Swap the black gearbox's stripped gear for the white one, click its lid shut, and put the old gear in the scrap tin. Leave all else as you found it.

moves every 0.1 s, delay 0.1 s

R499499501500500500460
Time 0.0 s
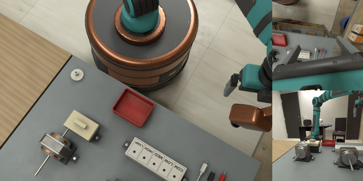C570 R572673309500600500598500482110

R492500501498501501460
R481503500496502501460
R466505499492503503500
R452509497489504504500
R442511496486505505500
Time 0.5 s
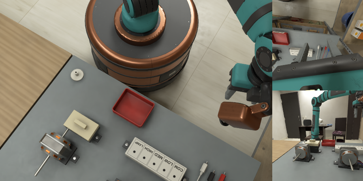C570 R564675309498600494598501480056

R438512496485505506500
R437512496485505506500
R437512496485506506500
R437513496485506506500
R437512497484506506500
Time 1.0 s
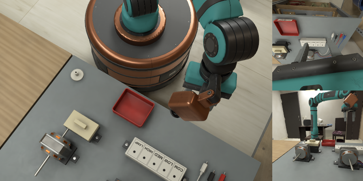C570 R537681307488596473596504471056

R437512497484505506500
R437512496484505506500
R437513496485506507500
R437513496485506507500
R437513497485506506500
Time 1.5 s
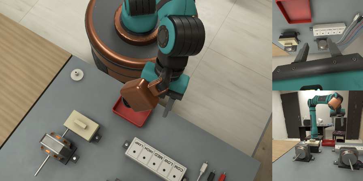C570 R508688305477585453592504462056

R437513497485506506500
R437513496485506506500
R438513496485506507500
R438513496485506506500
R439513497485505506500
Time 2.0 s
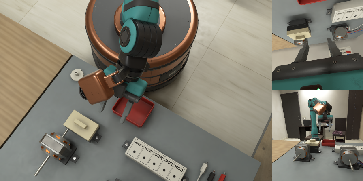C570 R480694303465570438588503453056

R446511497486505506500
R456509498489504505500
R471506499493503503500
hold
R495499501498501501500
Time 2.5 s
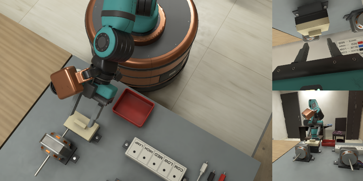C570 R460699301457556430585500448056

hold
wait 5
R501498501
hold
hold
R500498501
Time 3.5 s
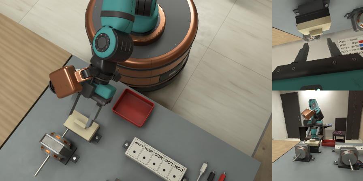C570 R459699302456555429585500447056

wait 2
R499504498
R498510496
R498516495
R499517497
R500514499
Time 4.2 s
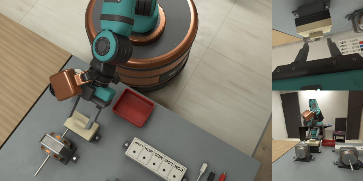C570 R459702300456555429585500447056

R500510501
R500505501
hold
hold
hold
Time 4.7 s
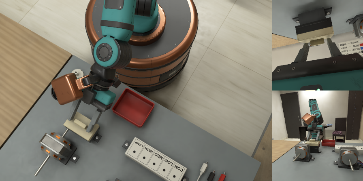C570 R459706300456555429585500447056

R500499501500500500460
R500499501500500500460
R500499501500500500460
R500499501500500500490
R500498501500500500490
R500495501500500500490
R500490501
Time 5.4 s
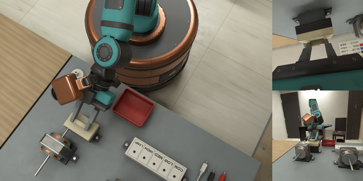C570 R459706300456555429585500447039

R500484501
R500477502
R499470505500501500500
R497464511
R494469525500502500500
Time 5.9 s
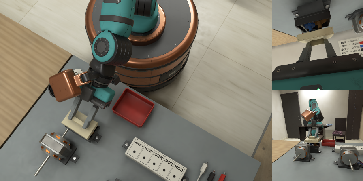C570 R458700300456555430585500447039

R491483539500502500500
R488507549500503500500
R487527551
R489545544500503500500
R491553536
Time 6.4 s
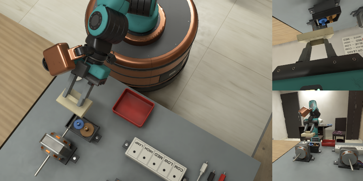C570 R454696317454555431583500444039

R495553524500503500500
R497547515
R500533506
R500519502
R501508501
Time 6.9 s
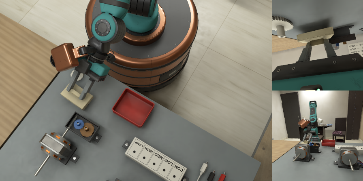C570 R452718327451555432581500442039

hold
hold
R500499501
hold
R500499501500500499511
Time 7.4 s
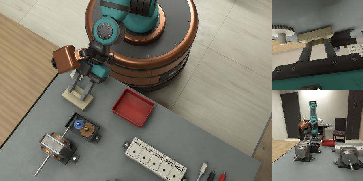C570 R452720327451555432581500442039

hold
R500499501500500500500
hold
R500497500
R501488498
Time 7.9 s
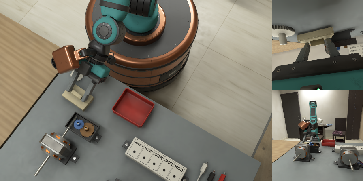C570 R452720327452555432581500442050

R502478494500499500500
R504468482500498500500
R506465468500497500500
R509470456500497500500
R510478451500497500500
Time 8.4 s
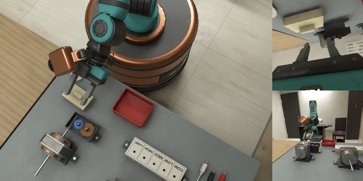C570 R453709319453556431583500444050

R509486456500497500500
R507491465499497500500
R504495480
hold
hold
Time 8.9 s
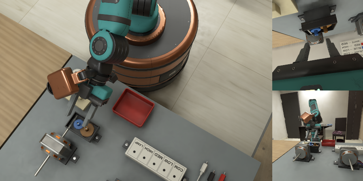C570 R456704303456556430585500447050

R500498501500500500500
hold
hold
hold
R500502499500500500472
R499505498
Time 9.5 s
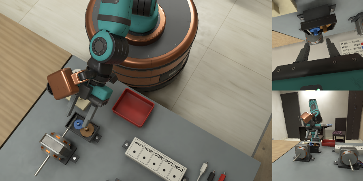C570 R456704302456556430585500447050

R498509497
R498511497
R499512498
R500512500
R500509501
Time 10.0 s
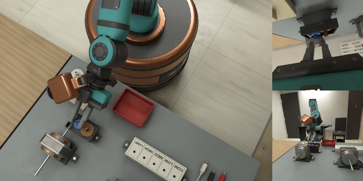C570 R456708301456556430585500447022

R500506501
R500503501
hold
hold
hold
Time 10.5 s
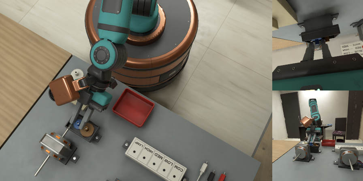C570 R456712301456556430585500447022

R500499501500500500478
hold
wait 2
R500497500
R500493500
R500487501
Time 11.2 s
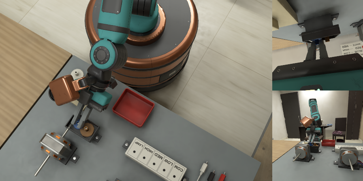C570 R456712301456556430585500447011

R500480501
R501475502
R505475506
R510480512
R517496521
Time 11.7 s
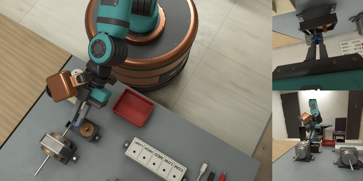C570 R456704301456556430585500447011

R523513529
R525529532
R524538530500499500500
R518540522
R512536514
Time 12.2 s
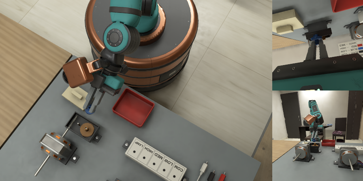C570 R465710313456555429585500447011

R506526508
R503516504
R501507502
hold
hold
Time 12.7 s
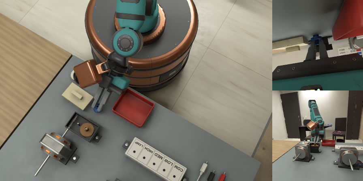C570 R469721317456556429585500447011

hold
R500499500500500500511
hold
hold
hold
hold
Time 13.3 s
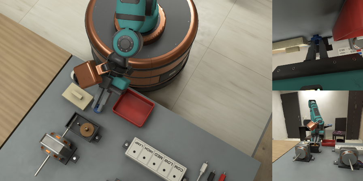C570 R469722316456556429585500447016

hold
R500497501
R500490500
R499480497
R496470487
R492465477
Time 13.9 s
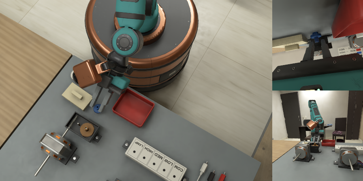C570 R468719316456556429585500447022

R488468466
R486476460
R486488463500501500500
R489498471
R494507484500500500500
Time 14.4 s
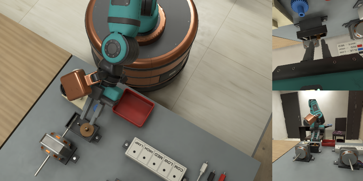C570 R463707301456556430585500447022

R498512493
R500513499
R500510500
R500505501
hold
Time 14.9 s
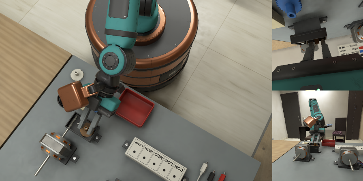C570 R462712297456556430585500447022

hold
hold
R500499501500500500478
hold
hold
hold
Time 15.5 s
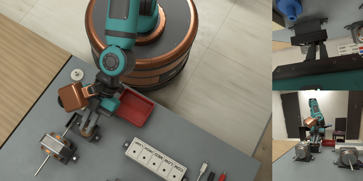C570 R462713297456556430585500447011

R501496501
R501491501
R500483501
R500476501
R501472504
R504472510
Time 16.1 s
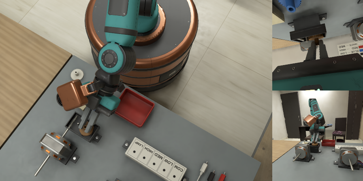C570 R462708297456556430585500447011

R508480522
R513494536
R517510546
R518522550
R517529549
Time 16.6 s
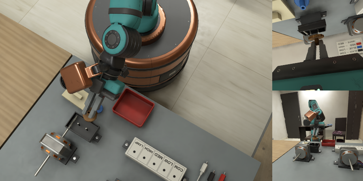C570 R466703308456556430585500447011

R517534546
R515536540
R511534531
R507527520
R503519510
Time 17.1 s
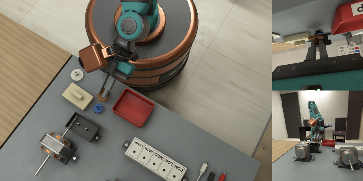C570 R473717327456556430585500447011

R501511504
hold
hold
hold
R500499501500500500511
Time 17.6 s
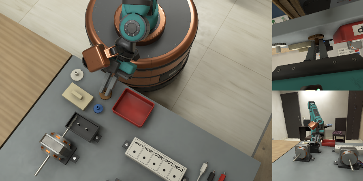C570 R474723330456556430585500447011

hold
hold
hold
R500496501
R499486501
R496472504500501500500
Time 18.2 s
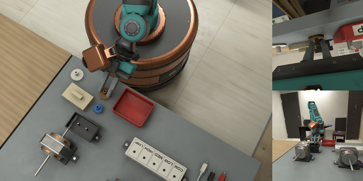C570 R474723330456556430585500447022

R487457511500502499500
R477449519501503499500
R465455528501503499500
R458469534501503500500
R456494535501503500500
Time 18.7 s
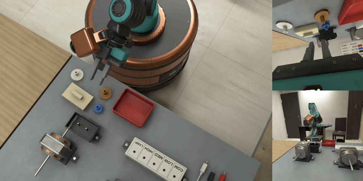C570 R466706336455558432583500445022

R460516532
R472532523501502500500
R484534514501502500500
R494524506
R498511502
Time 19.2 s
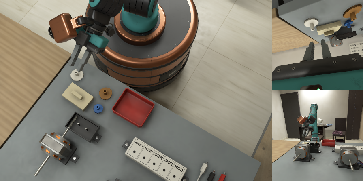C570 R451712348453559434582500442022

hold
hold
hold
R498505499500500500505
R496511497
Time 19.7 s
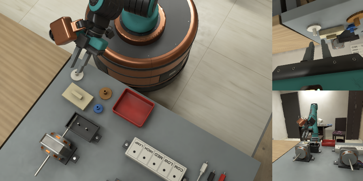C570 R451715348453559435581500442022

R495516497
R497517498
R499515500
R500511500
R500505501
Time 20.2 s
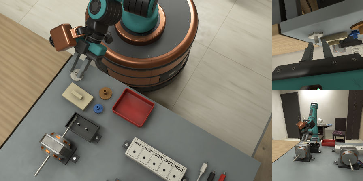C570 R449722347453559435581500442027

hold
hold
R500499501
hold
R500499501499501500473
hold
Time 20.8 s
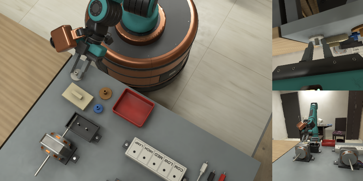C570 R449723347453559435581500441027

hold
R500499501500500500500
R500498501
R500494501
R501489500
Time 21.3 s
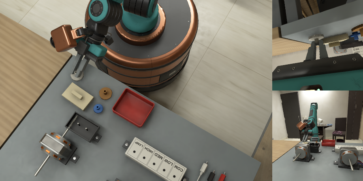C570 R449723347452559435581500441011

R501479497500499500500
R503470492
R506463479500498500500
R510462464500498500500
R513468450500498500500
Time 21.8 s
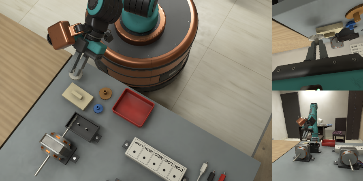C570 R450712342453559434582500442011

R515476443500498500500
R516485440499497500500
R516491439
R516496439499497500500
R516500441
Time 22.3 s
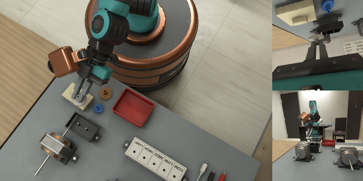C570 R457703316455559433583500445011

R514504451500498500500
R510506463
R506504479
hold
hold
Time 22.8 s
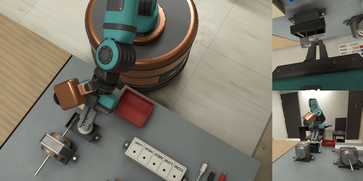C570 R462706297457559432584500446011

hold
hold
R500502500
R500504500
R500506500
R500506501500499500500
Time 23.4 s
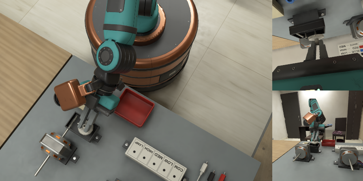C570 R462706297457559432584500446011

R500509501
R500512501
R500512501
R500510501
R500507501
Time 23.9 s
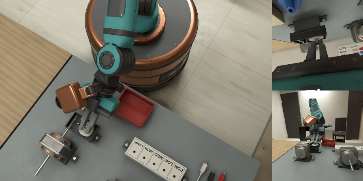C570 R462711297457559432585500447011

hold
R500501501
hold
hold
R500500501500500500511
hold
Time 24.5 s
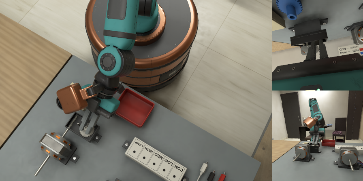C570 R462713297457559431585500447011

hold
R500499501
R501497502
R505489510
R510482521499500501500
R516484539498500501500
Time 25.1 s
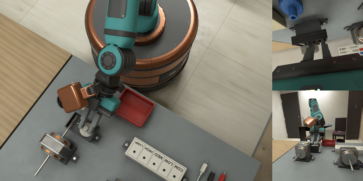C570 R462712298457559431585500447022

R519495551497500502500
R516509549
R511518537498500501500
R506516520
hold
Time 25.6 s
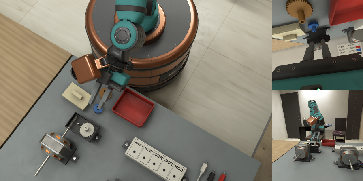C570 R469713317456555429585500447022

hold
R500500501
hold
hold
R499504498500500500505
R498509496
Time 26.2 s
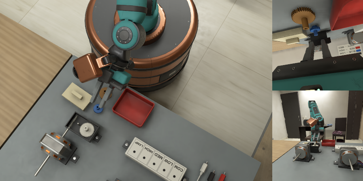C570 R469714318456555429585500447023

R497514495
R498515497
R499513499
R500509500
R500505501
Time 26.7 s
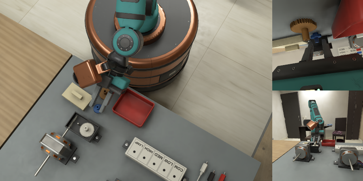C570 R469721316456555429585500447027

hold
hold
hold
R500499500500500500473
hold
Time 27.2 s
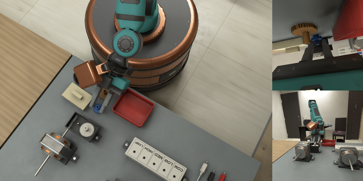C570 R468722316456555429585500447025

hold
hold
R501498501
R501494501
R500489501
R499480500
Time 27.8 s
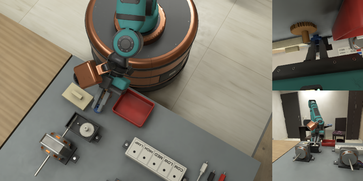C570 R469721316456555429585500447011

R498473498
R493464492
R486459485
R478466475
R472478468
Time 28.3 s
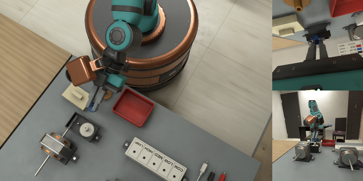C570 R465707312456556429585500447011

R473491469
R478499475
R488500487
R495500495
hold
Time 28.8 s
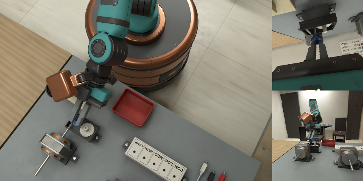C570 R456705301456556429585500447011

hold
R500500500
R500502500
R500504500
R500506501
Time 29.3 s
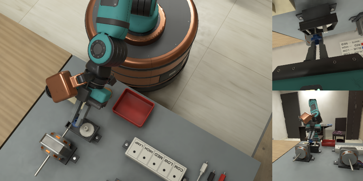C570 R456705301456555429585500447011

R501509501
R501512501
R501512501
R500511501
R500507501
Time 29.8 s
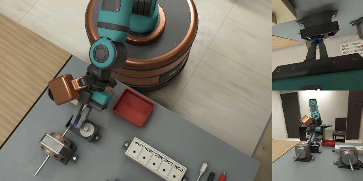C570 R456710301456555429585500447011

R500504501
hold
hold
hold
R500500500500500500511
hold
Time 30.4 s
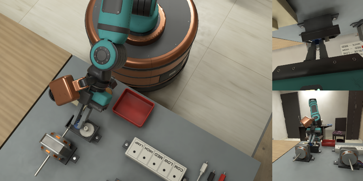C570 R456712301456555429585500447011

hold
hold
R501495505
R503490512500501500500
R503488525500502500500
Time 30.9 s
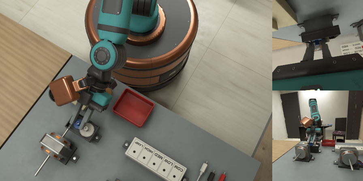C570 R456712301456555429585500447022

R500490539500503500500
R496497549500503500500
R493503552500503500500
R492507547500503500500
R493508538500503500500
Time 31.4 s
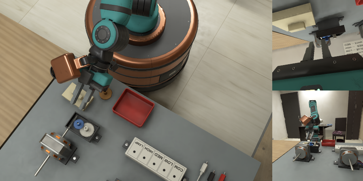C570 R455709318453555431583500444022

R495506526
hold
R499501505501501500500
hold
hold
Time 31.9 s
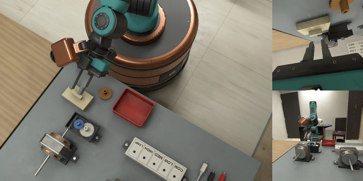C570 R453712328452555432581500442022

hold
R499501500500500500534
R497505498
R497509497
R497512497
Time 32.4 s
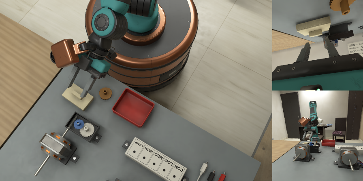C570 R453713328451556433581500442056

R499513499
R500513500
R501510501
R500507501
hold
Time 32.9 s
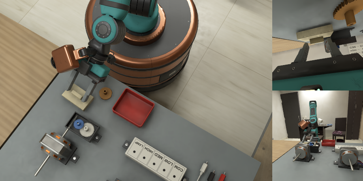C570 R452719327451556433581500441056

hold
hold
R501499501500500500460
R501499501500500500460
R500499501500500500460
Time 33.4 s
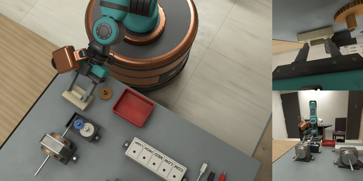C570 R452720327451556433581500442044

R500498501500500500490
R500498500499500500490
R501494500499500500490
R501489501
R501480500500499500500
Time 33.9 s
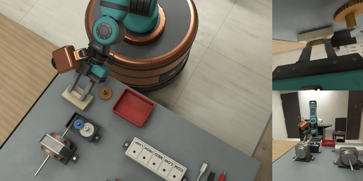C570 R452719327451555432581500442039

R501473498
R502464490500498500500
R505457481500498500500
R508457470500498500500
R510463461500498500500
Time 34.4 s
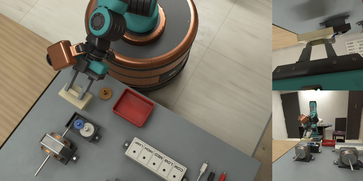C570 R453705322453556432582500443039

R512476453500497500500
R513488451
R511503459499498500500
R508514471499498500500
R504520485
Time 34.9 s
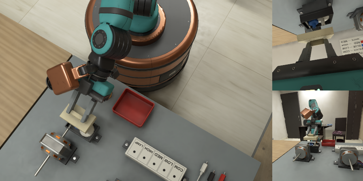C570 R458699302455556430584500446039

R502519494
R501512499
hold
hold
hold
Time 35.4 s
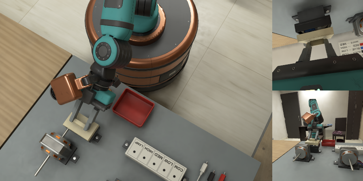C570 R459705300456556430585500447039

R500500502
R500501502
R500503502
R500503501
hold
R500500501
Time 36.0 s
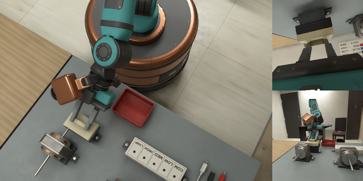C570 R459706300456556430585500447039

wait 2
R500502501
R500505501
R500507501
R500509501
hold
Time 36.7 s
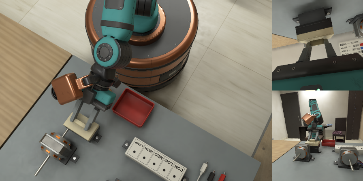C570 R459707300456555429585500447039

R500508501
R500505501
R500501501
R500499501
R500498501
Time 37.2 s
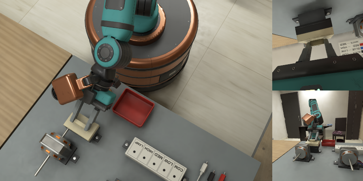C570 R459707300456555429585500447039

hold
hold
hold
R500497501501500500511
hold
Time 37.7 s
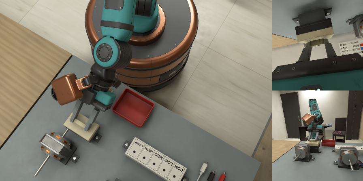C570 R459707300456555429585500447039

hold
hold
R503498507
R509493517
R517494532501500499500
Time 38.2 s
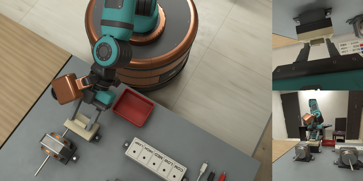C570 R459706301456556430585500447050

R524501545
R527512554502500498500
R528520557503500498500
R525523552
R521522543502499499500
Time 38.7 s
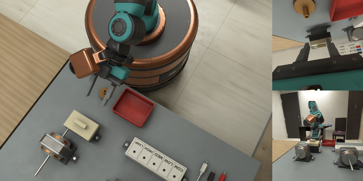C570 R470709322457558431585500447050

R514516529
R507508515501500499500
hold
hold
hold
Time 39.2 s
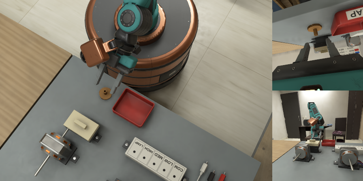C570 R475715331458560432585500447050

hold
R500501499500500500477
R499505498
R498510497
R498513497
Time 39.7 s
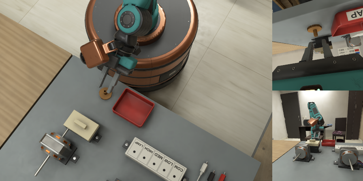C570 R475716331458560432585500447027

R499514498
R500513500
R500510501
R500506501
R500503501
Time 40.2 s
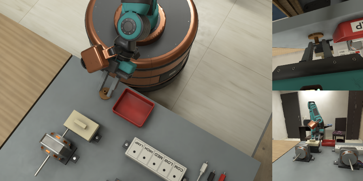C570 R474722330458560432585500447027

hold
hold
hold
R500499500500500500473
hold
hold
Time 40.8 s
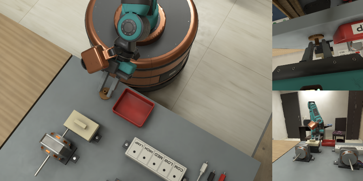C570 R474723330458560432585500447015

hold
R500496501
R500492501
R502485500
R505477498
R514472492
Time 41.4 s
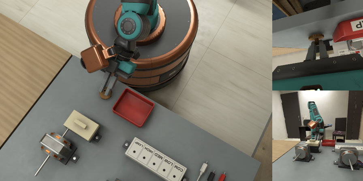C570 R474721330458560432585500447011

R527473483
R539480475
R546490470
R544498472
R537502477
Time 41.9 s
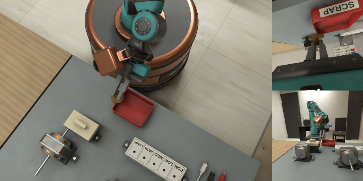C570 R487711322457560432585500447011

R525502485
R512501493
hold
R500499501
hold
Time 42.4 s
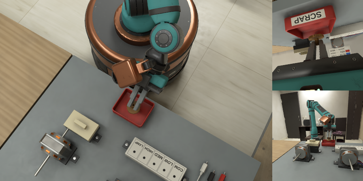C570 R497712315458560432585500447011

hold
R499505501
R499511501
R499518500
R500521500
R500519500
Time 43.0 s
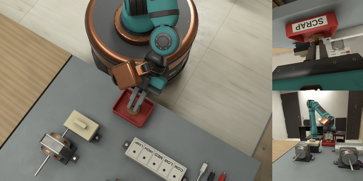C570 R497717315458560432585500447011

R500514501
hold
hold
hold
R500499501500500500519
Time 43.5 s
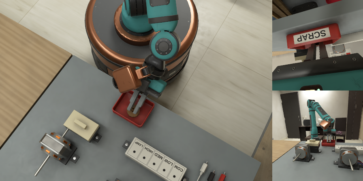C570 R497722315458560432585500447011

hold
hold
hold
R500497501
R500487501
R501474502
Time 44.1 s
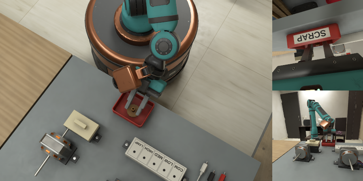C570 R497722315458560432585500447030

R503459506
R505450510
R508454513
R509465515
R507481511
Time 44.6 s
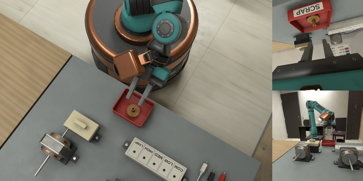C570 R499704318458560432585500447030

hold
hold
hold
R500498501
hold
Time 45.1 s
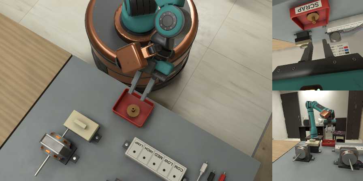C570 R500701320458560432585500447030

hold
hold
hold
hold
hold
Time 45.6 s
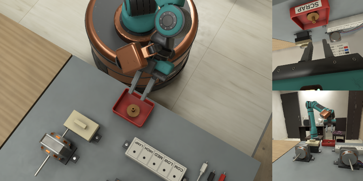C570 R500701320458560432585500447030

done
